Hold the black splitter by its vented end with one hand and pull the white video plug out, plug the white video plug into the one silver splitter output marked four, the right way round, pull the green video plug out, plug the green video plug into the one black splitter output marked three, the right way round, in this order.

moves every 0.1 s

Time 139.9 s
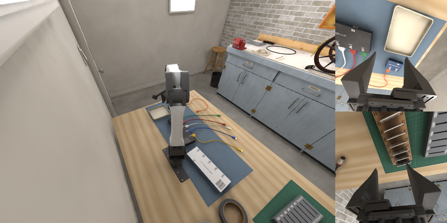C544 R661637236498600500452499588075 L502640411499600500449500586075

R500500500500500500493 L500500500500500500460
R494499509503493499500 L504499496500500502500
R485498523509483497492 L511496489501499506500
R471498539514470496500 L521496478500499510500
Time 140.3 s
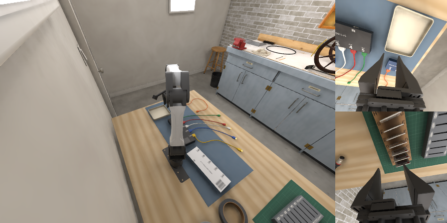C544 R660637237498600501448498586060 L502641411498600499450500586035

R456497556519458495493 L533496467499499513500
R446495567523450495500 L541494458498500515500
R443495570524447494492 L541494454497499515500
R442497568524446495500 L539498452496499516500
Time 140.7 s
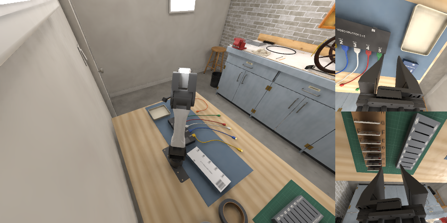C544 R646637251497599513421489561045 L514641401489599495453499589035

R441499567523447495493 L537502450495498516500
R441499566524447495500 L537508449494498516500
R441499566525447494493 L538515449493499517500
R440502566524447495500 L533515455494499515500
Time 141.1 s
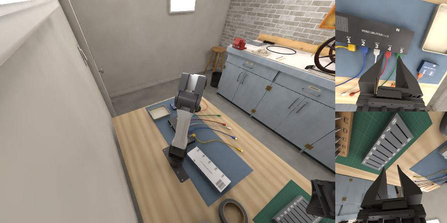C544 R626639270488595528402485509031 L528645387475596489458499591035

R440507566523448496500 L525513463495500513500
R440506569524448496500 L514510475496500510500
R441502573526448495500 L504508485496500507500
R441502574527447495500 L498506491497500506500
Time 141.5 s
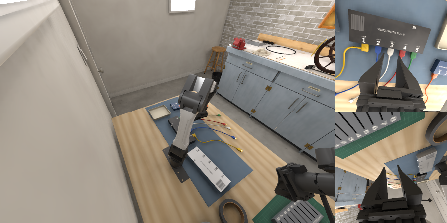C544 R609639287476589538408492462031 L535647381469594487459499591035

R440501574528447495500
R439498575530447495500
R437495575532447495500
R435496573533448496500
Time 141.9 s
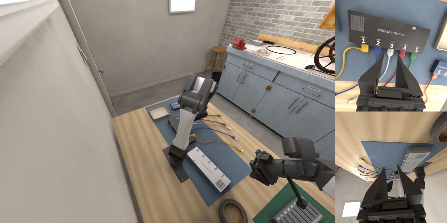C544 R592640303461582542434507425031 L534647381469594487460499591035

R435498570533448496500
R434500567533448497500
R434500565533449498500
R432501561533449500500
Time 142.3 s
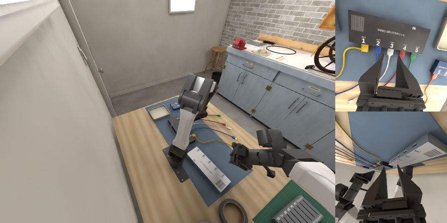C544 R577641318447574541467527409031 L534647381469594487460499591035

R431503556531449501500
R429505551530449503500
R429506547529450504500
R437508537524456504500
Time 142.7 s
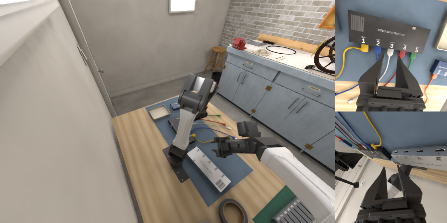C544 R560641335431564534505552415031 L534647381469594487460499591035

R449510526517466504500
R465511514510477503500
R480510505504487502500
R490508500501494502500
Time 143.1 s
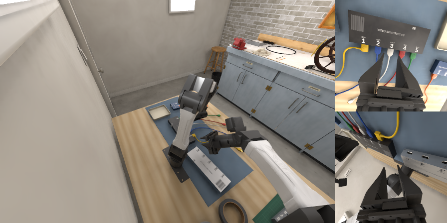C544 R548642344422558525525565428031 L534647381469594487460499591035

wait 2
R493506500
R484510510502501501500
R473516521503503502500
R461526527503504502500
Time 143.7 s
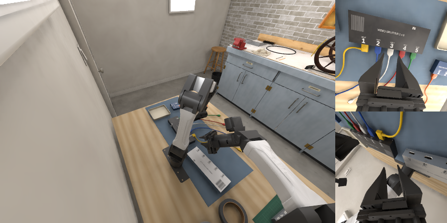C544 R546642345422556526524567429031 L534647381469594487460499591035

R454537529
R460542523
R472541514499502500500
R487536505497502499500
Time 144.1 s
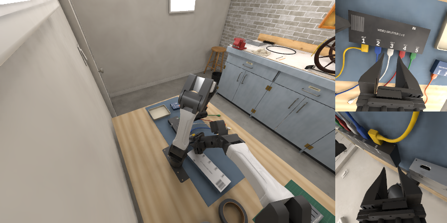C544 R534652349421556526524567429031 L534647381469594487460499592035

R497530501497502499500
R501526500
R503531498496502498500
R505539492492502497500
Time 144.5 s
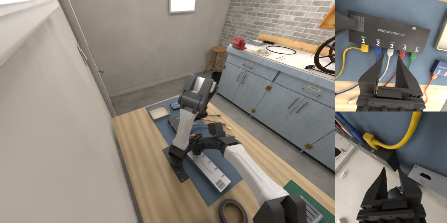C544 R533655350421555527523568430031 L534647381469594487460499591035

R507546487489503496500
R508548487488503495500
R508548487
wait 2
R506538493491503496500 L497511498498499501500
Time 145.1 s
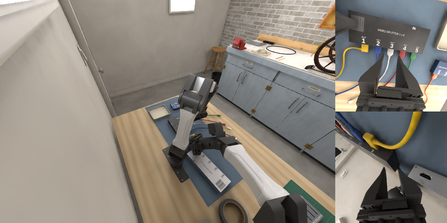C544 R533655350421555527523568430031 L534647381469594487460499591035

R504530497493502497500 L498518500498499499500
R505534496492503497500 L499527501498499498500
R507543493490503495500 L500534503
R510559486485504493500 L500539503
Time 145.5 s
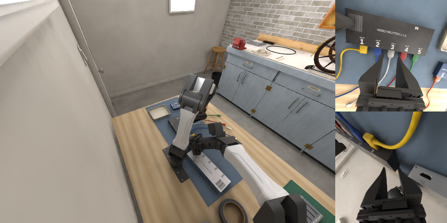C544 R533655350421555527523568430031 L534651380469594486459500591035

R513575479480505492497 L499539503
R514579477479505491500 L499534501
R514579477480505491497 L499527499498500498500
L499519498498500499500
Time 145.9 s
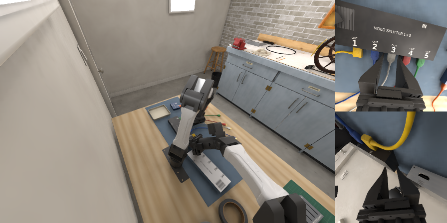C544 R533656350421556526524566429025 L533659381469594486459500591035

R513576478481505492497 L499513497
hold
R514576479481505491500 L498508496497500500500
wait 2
L497502499497500501500
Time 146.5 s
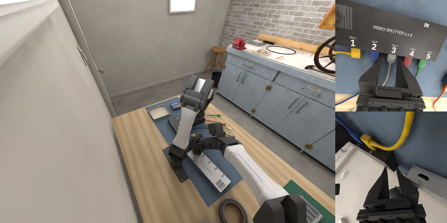C544 R533656349421555525523566429024 L533660381469594486459500591035

L495499501498500502465
L495498501
L496498502
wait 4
L507502509503500495500
L518505516507501488500
L527507522511501481500
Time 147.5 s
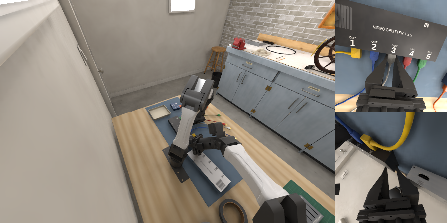C544 R533656349421555525523566429023 L533660381470594486459500591019

L536510528515501475500
L545517534516500476500
L554525539517499480500
L554529539514498486500
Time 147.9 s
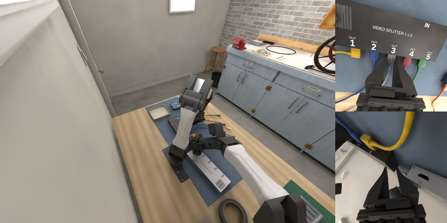C544 R533656349421555525523566429023 L534660381473596488459500591019

L552530538512498490500
L548524537514500484500
L544516536517501474500
L544512536520502465500
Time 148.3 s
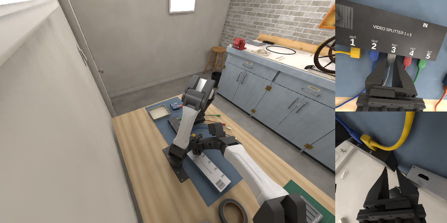C544 R533656349421555525523566429023 L534661381466593485459500591019

L545510536522502461500
L549516537520500468500
L552523538516499480500
L552528538511498490500
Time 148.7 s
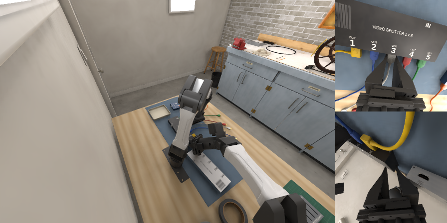C544 R533656349421555525523566429023 L534661381476596489459500591019

L550529537510498494500
L547523536512500487500
L544516536517502475500
L544511536520503465500
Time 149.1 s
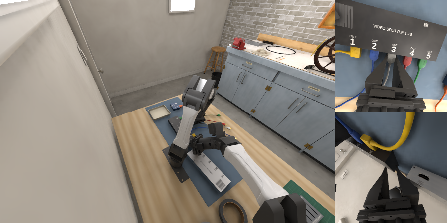C544 R533656349421555525523566429023 L534661381466593485459499591019

L545510536522503461500
L549516537520501468500
L552523538515499481500
L552527537511498491500
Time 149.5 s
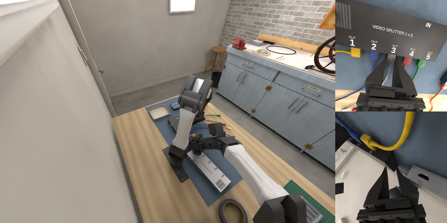C544 R533656349421555525523566429023 L535661381476597490459500591019

L551529537509498495500
L547523536512500487500
L545515535517502474500
L544510536521502464500
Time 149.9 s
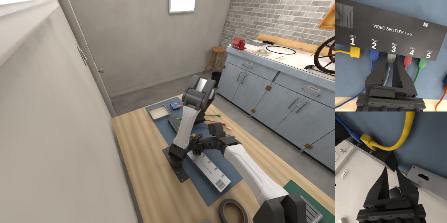C544 R533656349421555525523566429023 L534661382465592485459500591019

L546509536523502460500
L549515537520500468500
L551523538515499481500
L551528537511498492500
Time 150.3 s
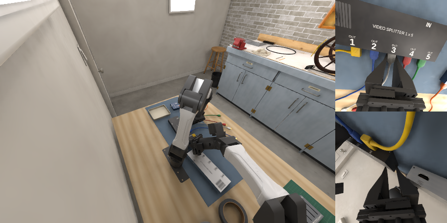C544 R533656349421555525523566429023 L535660382477597490458499591019

L549529536509498496500
L546524536512500487500
L544516536516502474500
L544511536521503463500
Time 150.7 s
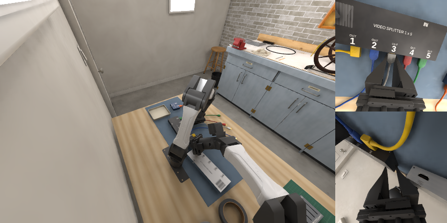C544 R533656349420555525523566429023 L535661382466593485459499591019

L546509537522503459500
L548515537520501467500
L550523538515499481500
L549528537510498493500
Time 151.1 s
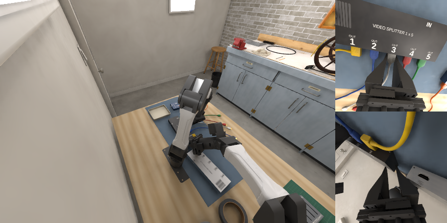C544 R533656349421555525523566429023 L535660382478597490459500591019

L548529536509498498500
L543523535511500490500
L540515534516502476500
L539509533520503465500
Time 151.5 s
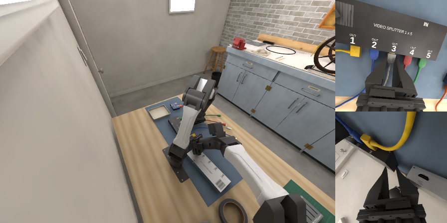C544 R533656350420555525523566429023 L535661382466593485459500591019

L539507533522503460500
L539511532519501469500
L540516531513499483500
L538520530508498497500
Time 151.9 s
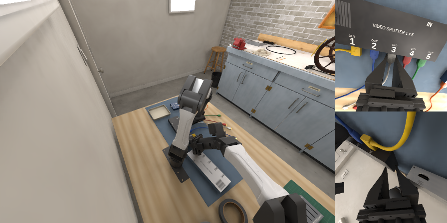C544 R533656349420555526523566429023 L535660382479597491459500591019

L537523529505498503500
L535519529508500496500
L533513529513502482500
L533508528518502469500
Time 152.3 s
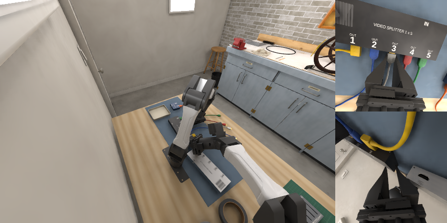C544 R533656350420555525523566429023 L535661382467593485459500591019

L532504528520503463500
L530503525519502465500
L527503522515501474500
L525504522
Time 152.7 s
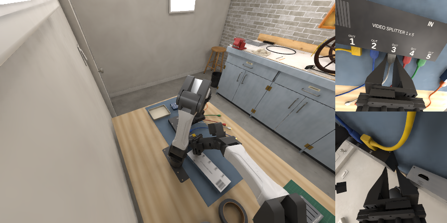C544 R533656349420555525523566429023 L535660382483598493459500591019

R514576478481505490497 L525504522510501485500
R514576478481505490496
R514576479481506490509 L525504522
R514577479481506489497
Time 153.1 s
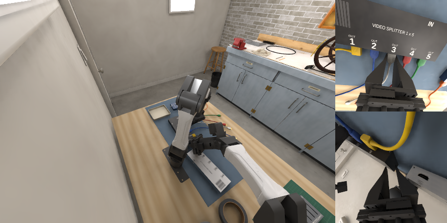C544 R533656349420554525523566429022 L535660382484598493459500591019

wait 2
L532510525508501493500
L537516528507501499500
R514577480481506489496 L537520527504500506500
R514577480481506489509 L535521526503500509500
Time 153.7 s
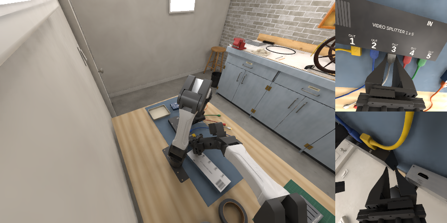C544 R533656349420554524523566429018 L535660382480598491459500591019

R514578480482506489497 L535518526507500498500
L534514527512501482500
L534509527517501469500
L534506527519502463500
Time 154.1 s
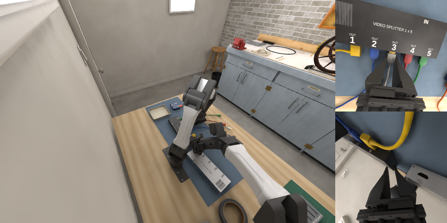C544 R533656349419554524523566429017 L536661382466593487462499592019

R514578480482506488500 L532507525517500470500
L530509522511499484500
R514578480482506488496 L519512513502499502500
R514578480482506488509 L507512503495498513500
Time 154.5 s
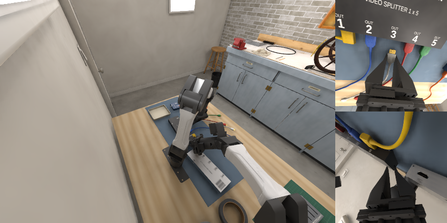C544 R533655349419554524522566428015 L541661387486599499460496592019

R514579481482506488497 L505508502496500509500
L506506503500501497500
L507503504505502485500
L507500504508502477500
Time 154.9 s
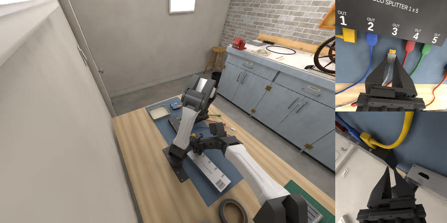C544 R533655349419553525522567429013 L542662387479598496461496592019

L505498501
L501496498505500484500
L502496499
hold
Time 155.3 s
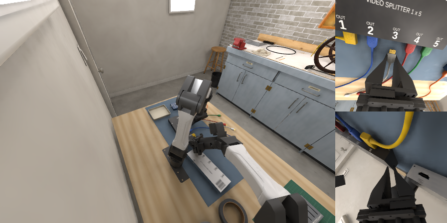C544 R533655349419553525522567429013 L541661387493600501460496592019

hold
hold
R510525493495503495518 L501483491500498501500
R507477503507500501500 L502467481499495504500
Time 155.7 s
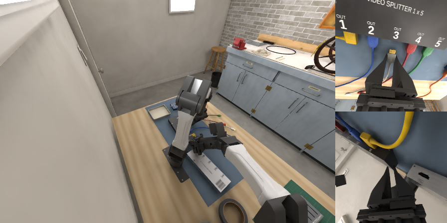C544 R533656349420554525523566429022 L542661386495600501460497592019

R509452504512498504500 L506453467497491506500
R514442497512499502500 L512445455497487508500
R525439484511501497500 L518453443496483508500
R537441469508504491497 L518469431494480508500
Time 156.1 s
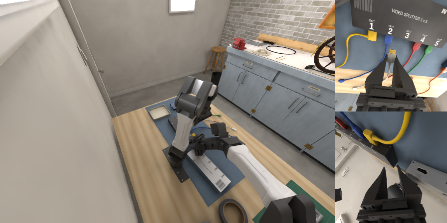C544 R535652349419553527522569431031 L545652379491600498457498590019

R546455449500506485500 L516483423493479509500
R550474432492508480497 L516492421493478509500
R550493421486507477500 L516498419493478509500
R549509413481507475497 L516502419493478508500
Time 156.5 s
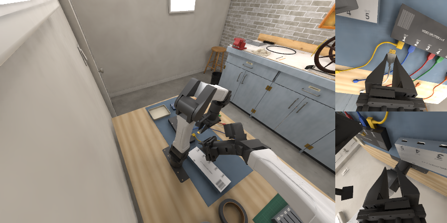C544 R547639333427562530526565429025 L552648358484598491445498584019

R548517408478505474500 L519508423494478506500
R547516410479504475497 L520514429495479504500
R540509425484502479500 L515516441496483503500
R530501445490501485497 L510516456497488502500
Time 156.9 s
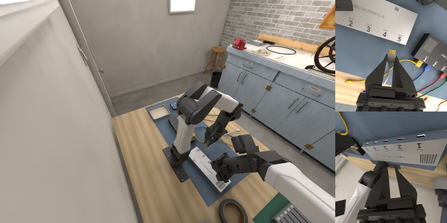C544 R557645309442580518533543416019 L556651339478596484436498576019

R519496468 L505512473498493501500
R512496485499500495497 L501507485
R507497493 L500504493499498500500
R506497495501500498497
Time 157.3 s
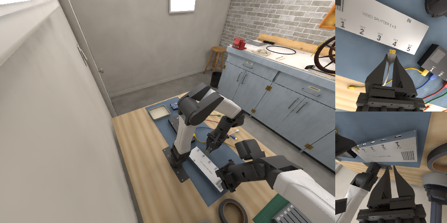C544 R560645303447584515535538414013 L557653333478596482432498573019

hold
R505496496501500498497
R505495497
R505494498502500498497
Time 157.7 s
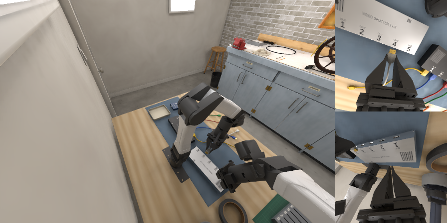C544 R561645302448584515535537414004 L557653333478596482432498573019

R504496499 L500504496
R502507504502499499500 L505517498498495500500
R498518509501499499500 L508529500498492500500
R496527511 L506529499497492502500
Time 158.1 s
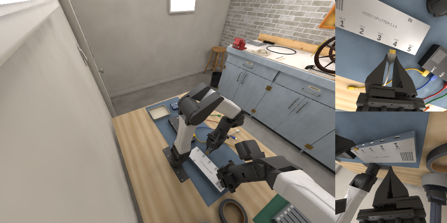C544 R560645303448584515535537414000 L557655333478596482431498573019

R494535510499500499500 L502523498497493504500
R494537507497500498500 L500513498
R495533502
R496526500 L499503498498497501500
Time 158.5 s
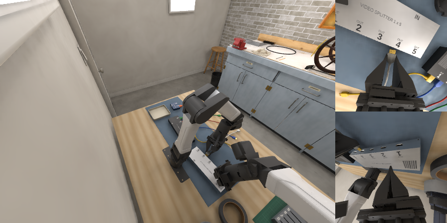C544 R559651305448584515536537414000 L557660333476595480429497570019

R497521500
R500521499498501498500
R501523497497502498500
R503527492494502497500
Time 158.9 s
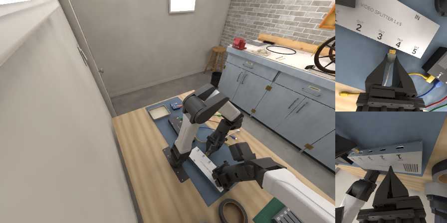C544 R558654305448584515537538415000 L557660333476595479429497570019

R504529488492502496500
R504528487
hold
R503528487
hold
R504530485491502496500 L498503497
R508541476486502494500 L495501497499499500500
R513552466481503492500 L491499495
R516559461478503490500 L487499493498499501500
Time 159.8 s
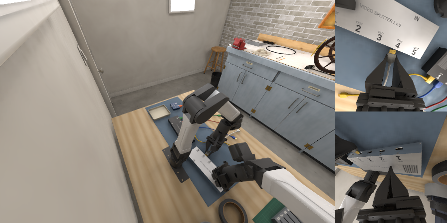C544 R559655305448584514537537415000 L557660333476595479429497570019

R517564457476503490500 L485499493498500503500
R517564456 L486501494498500504500
R517564456476503490500 L483503496498501507500
L476501499499505510500
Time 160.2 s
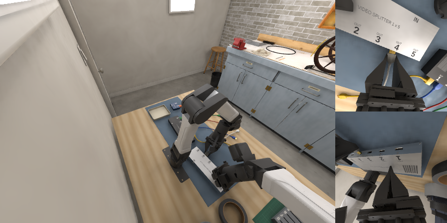C544 R559655305449585514537537414000 L556660333476595479429497570019

L470497502499510512500
L472493504499516512500
L474490504499521511500
L476490503499524512500
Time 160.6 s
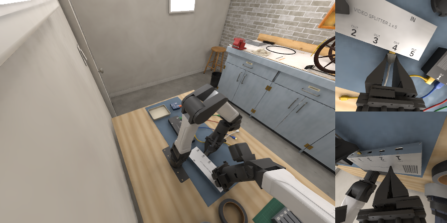C544 R559655305449585514537537414000 L555660333475595481434497575019

L476490501498524512500
L474490494495518514500
L471489487493509515500
L469489485492505515500
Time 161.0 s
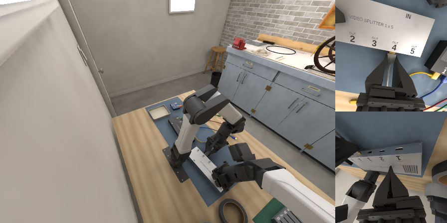C544 R559655305449585514537537414000 L555660333473595484444498583019

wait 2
L462492485496503514500
L456494484499504513500
L452494482501504511500
L451493481501503510500
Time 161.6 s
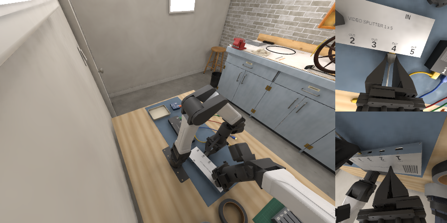C544 R559655305449585514537537414000 L555660332475596485445498583019

L455489482494502517500
L461485482485501526500
L465484483478500535500
L469484484475500538500
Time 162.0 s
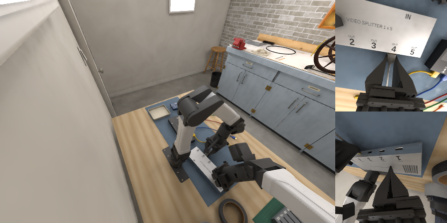C544 R559655305449585514537537414000 L555660332477596487446498584019

L468489485483500529500
L466492485493500517500
L462492485499501510500
L462492486501501508500
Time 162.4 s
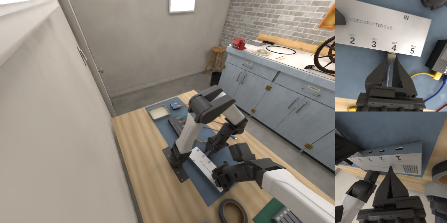C544 R559655305449585514537537414000 L555661332466592480446499584019

L476492491502501504500
L492493497503501501500
L500493500503500500500
L505493502503500498500
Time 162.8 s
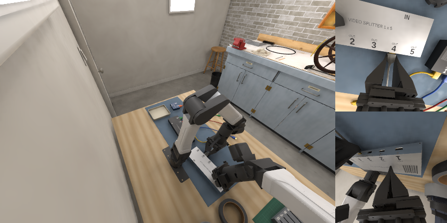C544 R559655305449585514537537414000 L555660332473595484446498584019

L506494503503500498500
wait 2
L505494502503500498516
hold
L505494502
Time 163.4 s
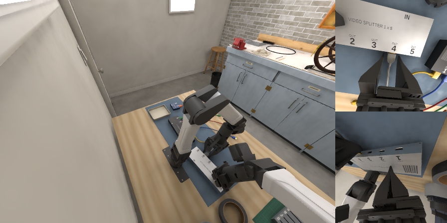C544 R559655305449585514537537414000 L555660332473595485446498584035

L505494502
R513540469483502493500 L503488501502500498500
R506498491496500498500 L500478500500500500500
R510470492502499501500 L498468499497509499500
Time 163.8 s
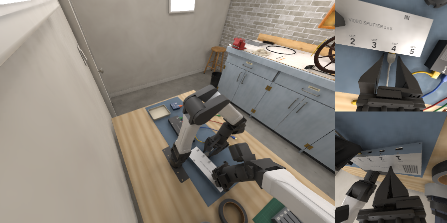C544 R559655305448584514536537414000 L555660332473595485446498584035

R521455476501499501500 L496462499491525495500
R527450466 L494466499486544491521
R525452469 L491478499481561487500
L491490499478572484531
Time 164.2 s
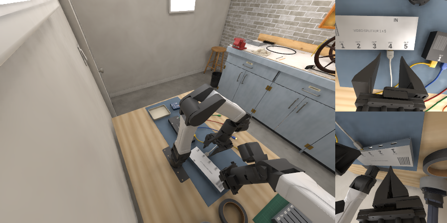C544 R564647302448584516536538414000 L555653333474595485461504592051

R505489481498498501500 L495499500478577482500
R499504485 L496506500478579482500
L496511499478579482500
L499513499480570483500
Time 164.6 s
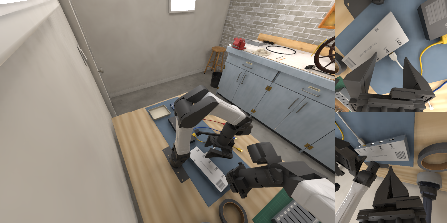C544 R567641298449584517535539415000 L552652332477596484532523592070

L499513498484555486500
L500510498
L500507497494520494500
L501504496497509497500
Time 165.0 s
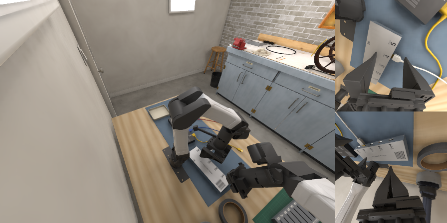C544 R567641298449584517536539415000 L551654332478596482568528567070

hold
hold
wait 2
L500505495498500500500
L500508493498499502500
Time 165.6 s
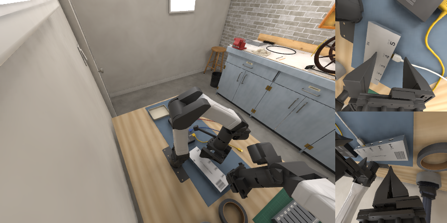C544 R567641298449584517536539415000 L551654332478596482570528566070

L500513493
L500516493498499502500
L498515494
L497511494
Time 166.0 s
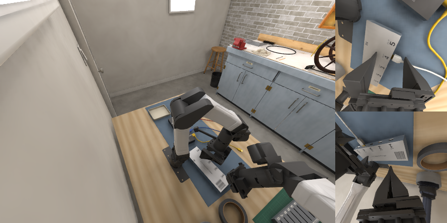C544 R567641298449584517536539415000 L551657331477596482569530566070

L497507495499499501500
hold
hold
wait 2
L510508500502500495500
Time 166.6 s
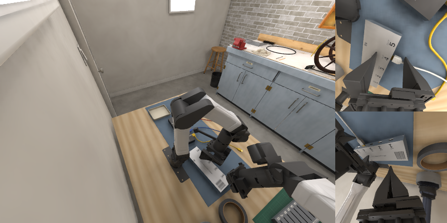C544 R567641298449584517536539415000 L551658331477596482569529566070

L519514504504500489497
L519521503502501490500
L514528501499502493496
L500526495495501500500
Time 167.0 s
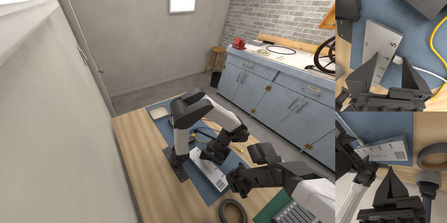C544 R567641298449584517536539415000 L551658331478596482569529566065

L485523490492500507495
L477519486490499511500
L473516483488499514494
L476515483
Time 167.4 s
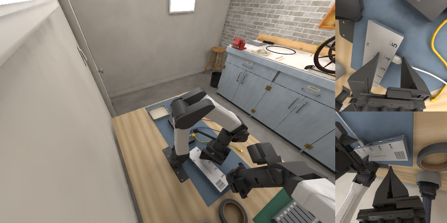C544 R567641298449584517536539415000 L550658331475595479567532566060

L480515485489499511494
L482515485
L482516485489499509494
L483516485489499509500
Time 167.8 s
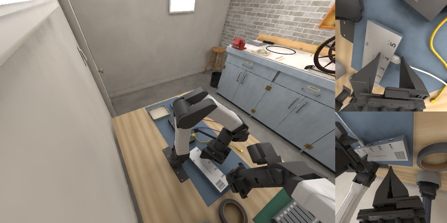C544 R567641298449584517536539415000 L550658331473594479567534566054

L483517485489499509493
hold
L484517485
L489517488492499506500
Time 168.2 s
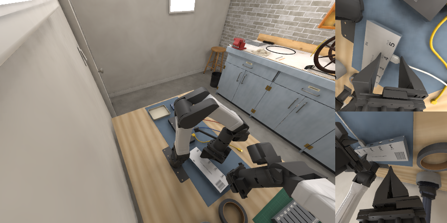C544 R567641298449584517536539415000 L550658331472593478567536565050

L495515493494500502500
L502507499497500498500
L509499505501501494500
L509498505
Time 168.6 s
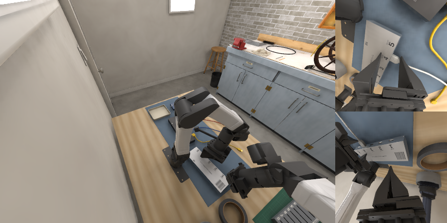C544 R567641298449584517536539415000 L551657332473594477567535565049

L509498505
L509498505502501495500
hold
L508499504
L508499504501501495500
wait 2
R486502516503498504500 L505494502501500497508
R475502538509497507500 L501488501501500498500
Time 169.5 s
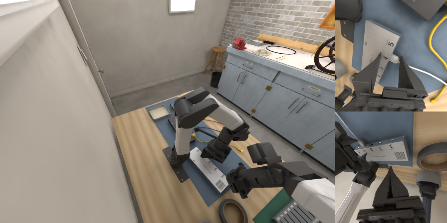C544 R567641298449584517536539415000 L551657332473594478568535565055

R463503561514495511500 L494472502501499501500
R454503582519493514500 L487457508502496504500
R448503589521492516500 L481454529507487508500
R447503589520491516500 L475460553512476511479
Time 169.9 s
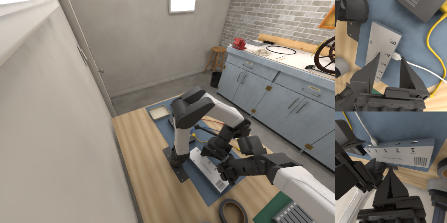C544 R559644313442579522536549420000 L550651334473594479566534567055

R446501588521490517500 L470472571515466512500
R441501586521488517500 L472481582517460510500
R437507575517485517500 L476488587518457508500
R437514562512484516500 L477493591520457508500
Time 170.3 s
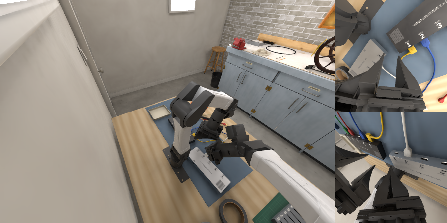C544 R549645337433567532534565432000 L541643353470593479534531589034

R449517548508486513500 L473497593520456510500
R466516535506490509500 L470501594521456511500
R482514518502493505500 L470508595522456511500
R490509507501495502500 L471515592522457510500
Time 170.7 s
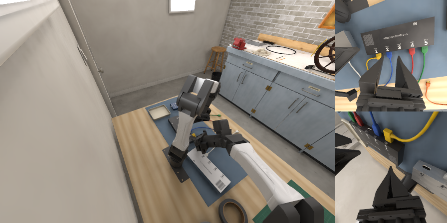C544 R538647351425558531533574442000 L534643375471594481496519598034

L475518578518464509500
L481518559513473507500
L488513537
L494507520505491502500
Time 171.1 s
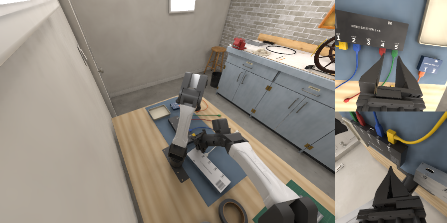C544 R537647352424557531533576444000 L527648398470594484462503592034

L498503511503496501500
hold
hold
R488505506502498504500 L496511506501500501500
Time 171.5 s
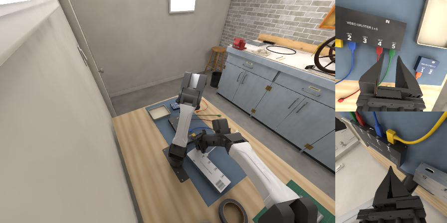C544 R537647352424557531534575444000 L526648399470594485460502591034

R481503514506498507500 L493522507501501502500
R476508518 L493533508502501502500
R474514517506498507500 L492543508
R476518512503498505500 L492542504
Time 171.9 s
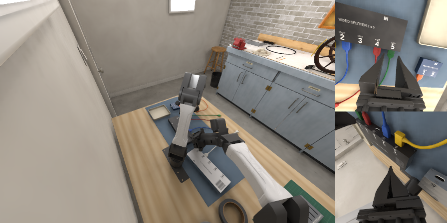C544 R534647356422553533531579448000 L526653400470594486460501591034

R482522504499498503500 L493534503499501502500
R487517501 L494522501499501502500
L494513500
R495510498 L494508499
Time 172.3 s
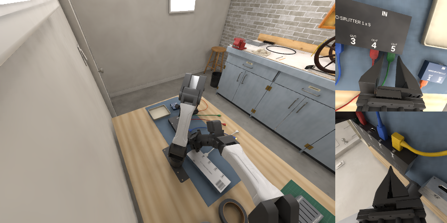C544 R531651357421552533531580449000 L526659400469594486460501591034

R496511497498500502500
R498524493494501500500
R499537488490501499500
R500531489490501499500
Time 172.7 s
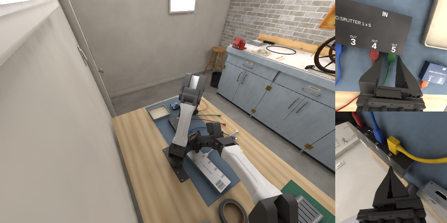C544 R530653357421551533531580449000 L525660400469594486460501591034

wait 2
R507552482484503496500 L493500500500501502500
R512571478479504494500 L492495500501502501500
R513575477478505493500 L492494500
R513575477 L492494500501501501466
hold
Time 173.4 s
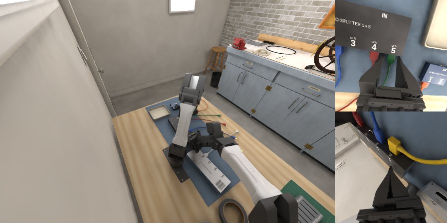C544 R531654357421551533531580449000 L525660399469594485460501592034

hold
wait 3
L506498509506501493500
L517503517510502486500
L526506522513502478500
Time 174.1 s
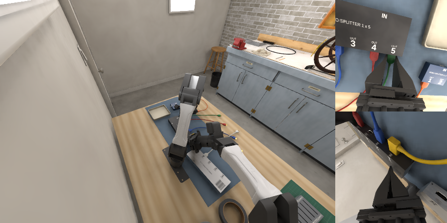C544 R531654357421551533531580449000 L525660400471595486460501592019

L534510526516502474500
L540518528514500479500
L545526530511499486500
L545530531508498493500
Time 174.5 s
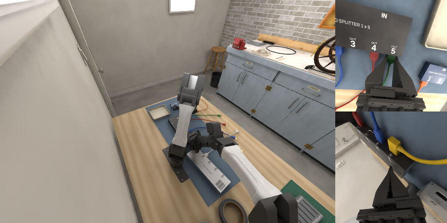C544 R531654357421551533531580449000 L526660400475596488461501592019

L544531531507498496500
L540523530510500490500
L536514529515502479500
L535510529518503470500
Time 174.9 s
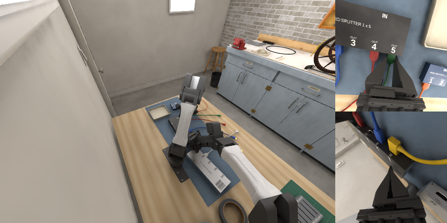C544 R531654357421551533531580449000 L526660400466593484460501592019

L536509529520503466500
L540516530516500472500
L544525530512498484500
L545530530508498494500
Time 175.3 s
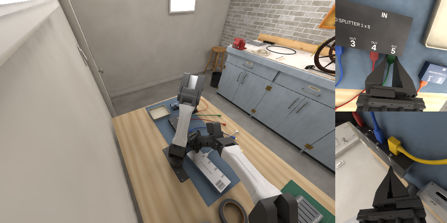C544 R531654357421551533531580449000 L526660400476596488461501592019

L544531530507498497500
L539523530510500491500
L535514529514502479500
L534510529518503469500
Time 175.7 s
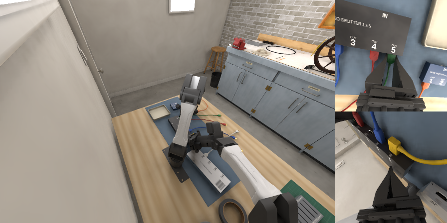C544 R531654358421551533531580449000 L526660400466593485461501592019

L535509529519503465500
L540517529516500472500
L544526529511498484500
L545531530508498495500
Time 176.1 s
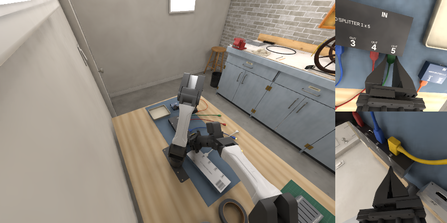C544 R531654357421551533531580449000 L526660400477597489460501592019

L544532530507498498500
L540523529510500491500
L536514529515502479500
L536509529518503468500
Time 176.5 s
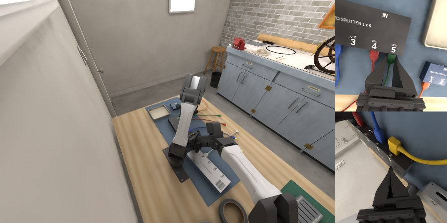C544 R531654358421551533531580449000 L526660400466593485461501592019

L537509529519503464500
L541517529516500471500
L545526529511498484500
L545531529507498495500
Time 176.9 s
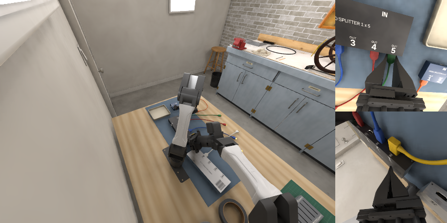C544 R531654357421551533531580449000 L527660400477597489460501592019

L544532529506498499500
L540525530509500491500
L537517530515502478500
L536512531519503467500
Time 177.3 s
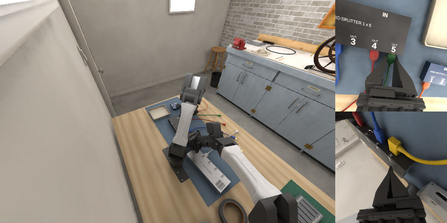C544 R531654358421551533531580449000 L526660400466593484461501592019

L537510531520503463500
L539517530517501470500
L541524529511499484500
L541529528507498497500
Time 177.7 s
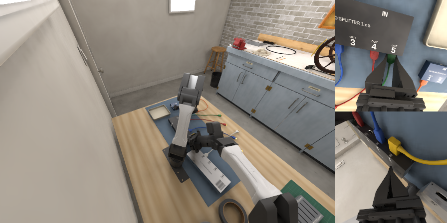C544 R531654357421551533531580449000 L527660400477597489460501592019

L539530527505498502500
L536524528508500495500
L533516528513502482500
L532510528518503469500
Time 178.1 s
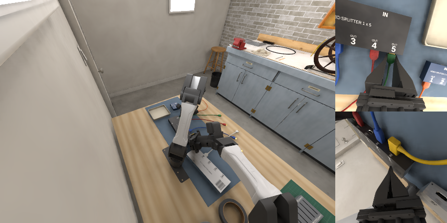C544 R531654358421551533531580449000 L527660400465593484460501592019

L532508528520503464500
L532511526517501470500
L533516524511499484500
L532520523505499499500
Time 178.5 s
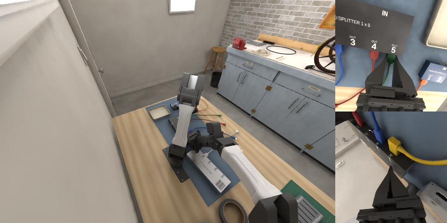C544 R531654357421551533531580449000 L527660400479597490460501592019

L530522522503498505500
L529518524505500499500
L528512525511502486500
L528508525516503473500
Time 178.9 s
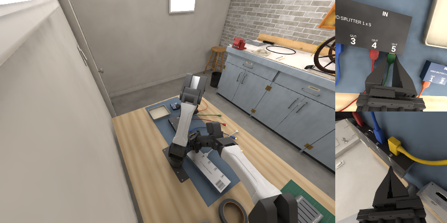C544 R531654358421551533531580449000 L527660400467593485460501592019

L528504525518503466500
L525503521517501468500
L522502517513501476500
L520503517511501483500
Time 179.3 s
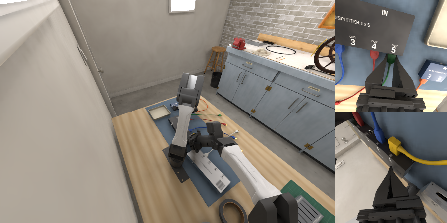C544 R531654358421551533531580449000 L527660400482598491460501592019

hold
L519503517509501488500
hold
L520504517508501490500
L526511518506501496500
L531518520503500504500
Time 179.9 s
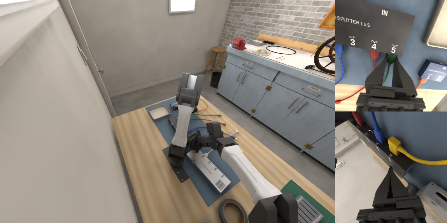C544 R531654358421551533531580449000 L527660400483598492460501592019

L531521519501500511500
L530521519499499515500
L529518520504500503500
L529513522510501487500
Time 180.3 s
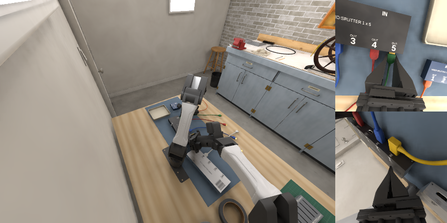C544 R531654358421551533531580449000 L527660400462591484462501593019

L529510523515501473500
L530507524518502466500
L528508521515500472500
L526510518510499485500
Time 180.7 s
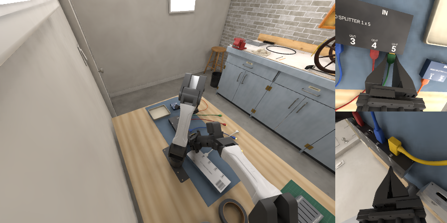C544 R531654358421551533531580449000 L528660400475596489461500592019

L524512516504499499500
L522513514501499507500
L523512517503501502500
L524510519508502490500
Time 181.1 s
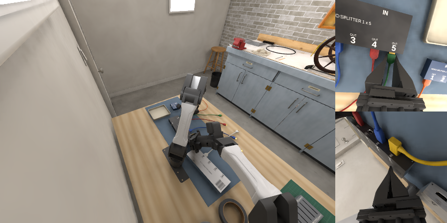C544 R531654358421551533531580449000 L528660400466593485462501592019

L525507521513502477500
L525504522516502469500
L522502519516501469500
L520501516
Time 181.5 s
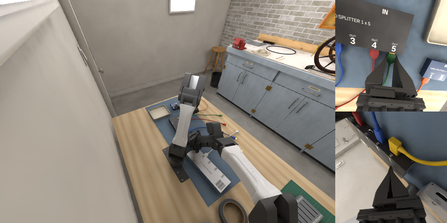C544 R531654358421551533531580449000 L528660400476596490462500592019

L518501515511501481500
hold
hold
L515502513505501497500
L514502512502501504500
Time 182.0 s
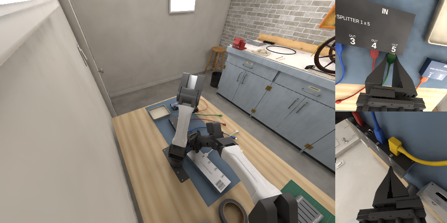C544 R531654358421551533531580449000 L528660400483598492461501592019

L518504513500501508500
L523506515499501510500
L524507515500501507500
L521506513
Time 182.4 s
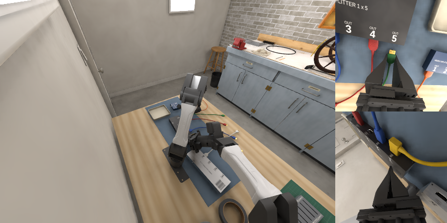C544 R531654358421551533531580449000 L534661404476597491464500593019

hold
L502502503500498502500
hold
hold
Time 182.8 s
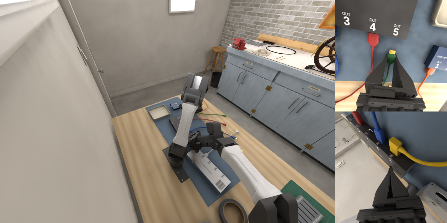C544 R531654358421551533531580449000 L535661404476597491463499593019

hold
L499490495496499506500
L498478489494499509500
L499467482492496512500
L502463475492493513500
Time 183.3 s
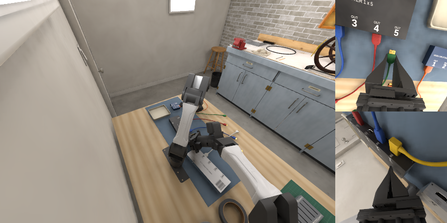C544 R531654358421551533531580449000 L536656403473596488462500592019

L508472467496489508500
L513484460500484502500
L514493454502482499500
L514497450503481497500
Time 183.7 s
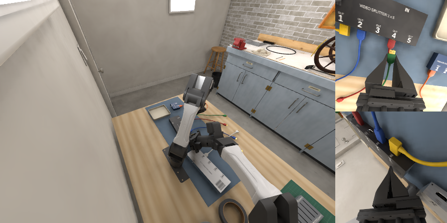C544 R531654358421551533531580449000 L538653393469593482453501588019

L514506459505484495500
L513518472506487495500
L507528484503492497500
L502531491500496499500
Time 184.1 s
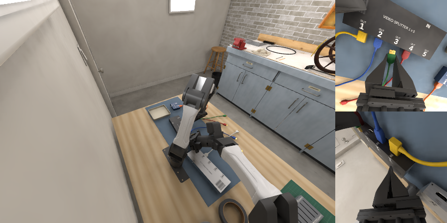C544 R531654358421551533531580449000 L539655384472594480445501583019

L500523496499498500500
L499515497
L499511496498499501500
hold
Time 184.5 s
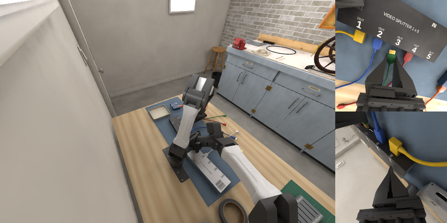C544 R531654358421551533531580449000 L539659383473594480444501583019

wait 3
L489499493497501504500
L481493491496502506500
L479492491
L481491491
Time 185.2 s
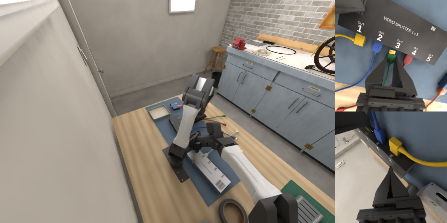C544 R531654358421551533531580449000 L537659382470593478444501583019

L483493493497502505500
L485496494497502505500
L486502496498502505500
L486506499499503505500
L485503505502505504500
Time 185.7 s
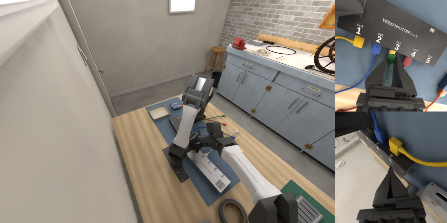C544 R531654358421551533531580449000 L536660382470593479444501583019

L484498511504509504500
L486494513505515504500
L487493512505520505500
L489493509504523505500
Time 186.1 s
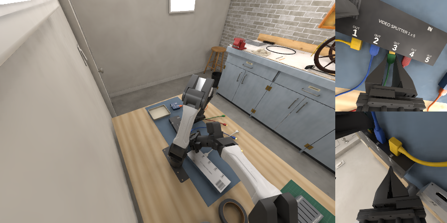C544 R531654358421551533531580449000 L535660383469593481449501586019

L488493505502524506500
L484492495498518507500
L481490485493510508500
L480489483493505508500
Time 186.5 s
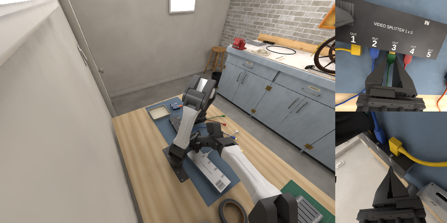C544 R531654358421551533531580449000 L535660382466593485463501593019

hold
hold
L476495478491502505500
L471500473489501502500
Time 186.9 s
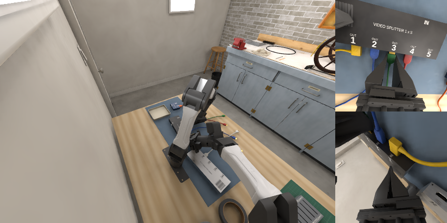C544 R531654358421551533531580449000 L535660382467593486463501593019

L469501470489501499500
L468499469489499499500
L469495472487498508500
L469490476484499521500
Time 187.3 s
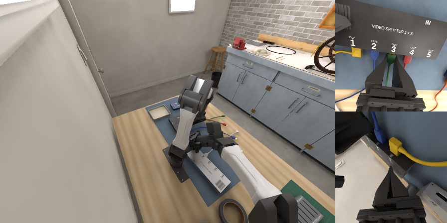C544 R531654358421551533531580449000 L535660381476597489464501593019

L472488480482500531500
L474488483481500537500
L476493483484501528500
L477498481488500514500
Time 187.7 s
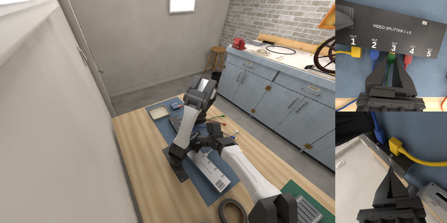C544 R531654358421551533531581449000 L534660382461590483464502593019

L475499478490499505500
L476498477491498502500
L487497487496499498500
L499496498500501496500
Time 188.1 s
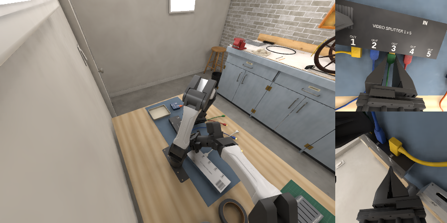C544 R531654358421551533531581449000 L535660381464592485464502593019

L504495502502501496500
L507494504503501496500
L507494504
L507494504503501496500
hold
hold
L505494504503500496516
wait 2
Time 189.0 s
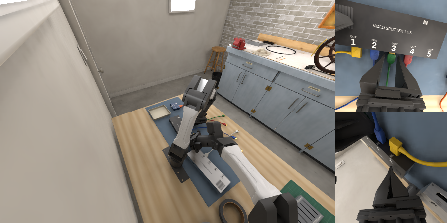C544 R531654358421551533531581449000 L535660382465593485465502594032

hold
R510556481482503495500 L504489503502500497500
R508526492492500498500 L501479500500500500500
R509496497499499500500 L500469497503491502500
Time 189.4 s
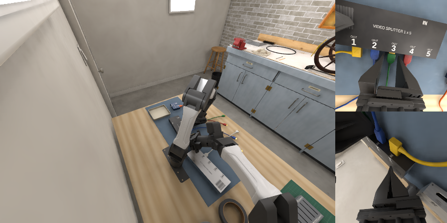C544 R531654358421551533530581449000 L535659382465593485465502594035

R512469495505498501500 L499461494509474503500
R519452487507498502500 L499465493518455504521
R529443474507498502500 L498477494526438504500
R534441468506499502500 L496489495531427505534
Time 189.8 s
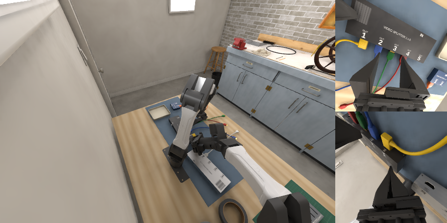C544 R536651353421552532531579447000 L535652380467593486438490578067

R531442474507499502500 L497498497533422506500
R522447484509499502500 L498504498534421506500
L498510498534420506500
L497511499531429505500
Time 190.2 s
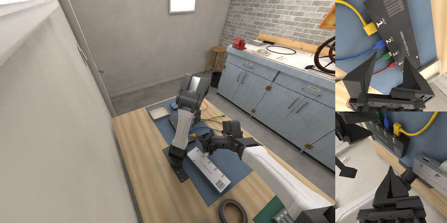C544 R543638348421550536530582451000 L533653378470595489406472518071

R499492495 L497509500524445504500
L497506501
L497503501510480502500
L497500501506491501500
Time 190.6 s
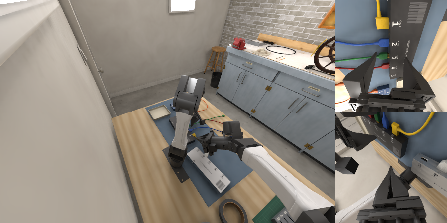C544 R543639347421550535530582450000 L533655377471595492406470481071

hold
L496498501503498501500
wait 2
L497503502501499500500
L497507503499500499500
L497511502
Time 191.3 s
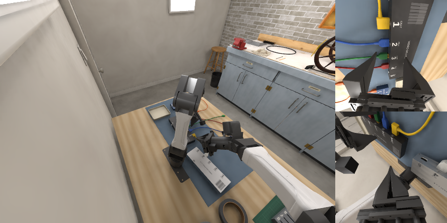C544 R543639347421550535530582450000 L533655378471595492407470480071

L497514501498500500500
L497513498
L497511496496501501500
hold
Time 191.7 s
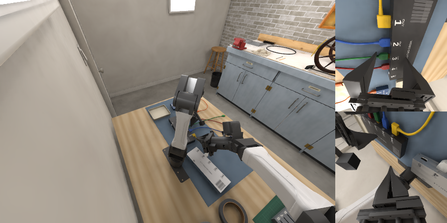C544 R543639347421550535530582450000 L532656378472596492407470480071

L497506497
hold
hold
hold
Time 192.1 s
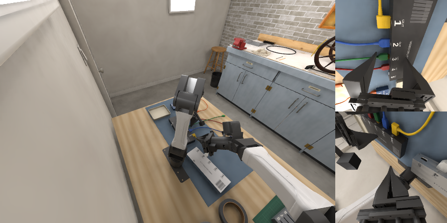C544 R543639347421550535530582450000 L532657378471595492407470480071

L506516504500500496500
L512526509501499493496
L510534509501497494500
L504537503500496498493
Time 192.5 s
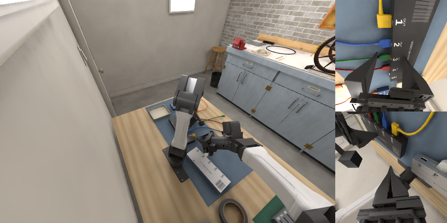C544 R543639347421550535530582450000 L532658379472596492406471480065

L494536492495496503500
L484534482490497508496
L478530477488498512500
L476527476487499514494
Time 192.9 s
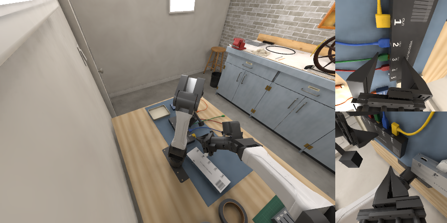C544 R543639347421550535530582451000 L531658378470595491407469480060

L478526479488499514500
L480526482489499513494
L480526483490499513500
L482526484491498512494
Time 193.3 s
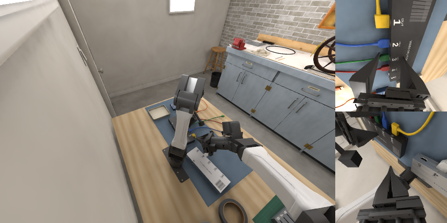C544 R543639347421550535530582451000 L531658378468594489408466481054

L482526484491498512500
L482527485491498512493
L483526485492498512500
L483527486
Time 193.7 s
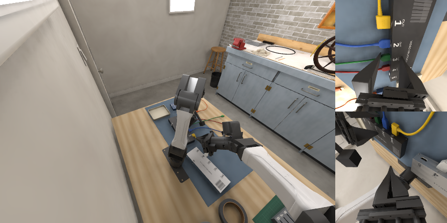C544 R543639347421550535530582451000 L531658378466594489408465481050

L487525489494498509500
L492521493496498506500
L501510498500498502500
L508499502503499498500
L509496502504499497500
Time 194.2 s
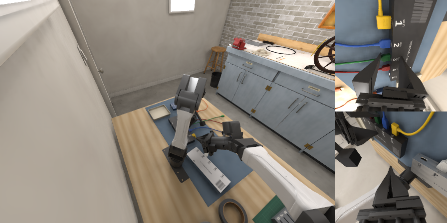C544 R543639347421550535530582450000 L532657378466593490408464481049

hold
L507497503
hold
R499488497503498501500 L506497503503499497507
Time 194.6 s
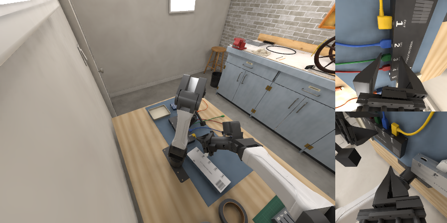C544 R543639347421550535530582450000 L533657378466594490408465481048

R503485491501498501500 L503491502502499498500
R508481484500498501500 L502484502502500499500
R513472476499498501500 L503475506504500498500
R518460470499498501538 L505465512507500497520
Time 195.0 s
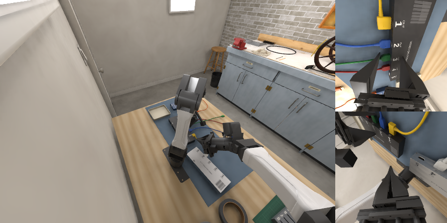C544 R544640345421551534530580449000 L533656378466593490408464481055

R521449468501499501500 L509454520511500495500
R522444467502499502540 L512446525514500493500
R520445467502500502540 L513449526514500493500
R518452469501500503524 L511457522513500494500
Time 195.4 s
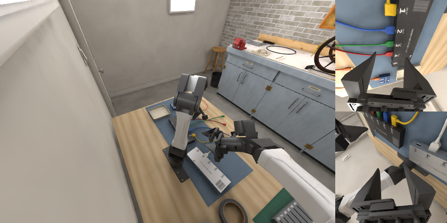C544 R551629339421551535530581449073 L536645385470595501407471478075

R515463473501500502500 L508470514
R511473478500500502500
R507482483
R503489487500499501500
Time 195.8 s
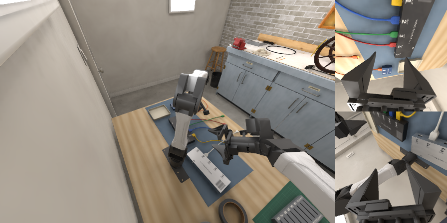C544 R554620334421550537528582450075 L537639388473596506406475476075

R501492490
hold
hold
hold
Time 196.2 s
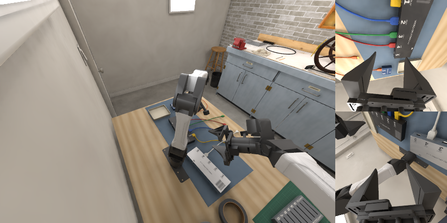C544 R555621333421550536528581449075 L537639388473596506406475476075

hold
hold
hold
hold
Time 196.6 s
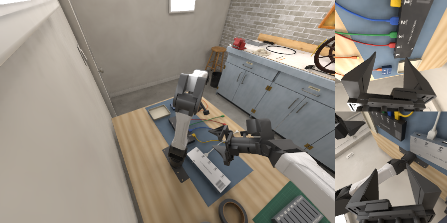C544 R555621333421550536528581449075 L537639388473596506406475476075

hold
hold
hold
hold
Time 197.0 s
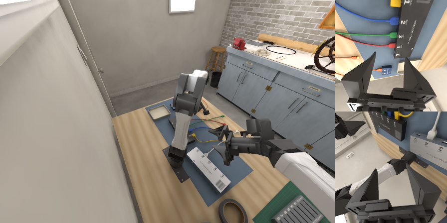C544 R555621333421550536528581449075 L537639388473596506406475476075

done
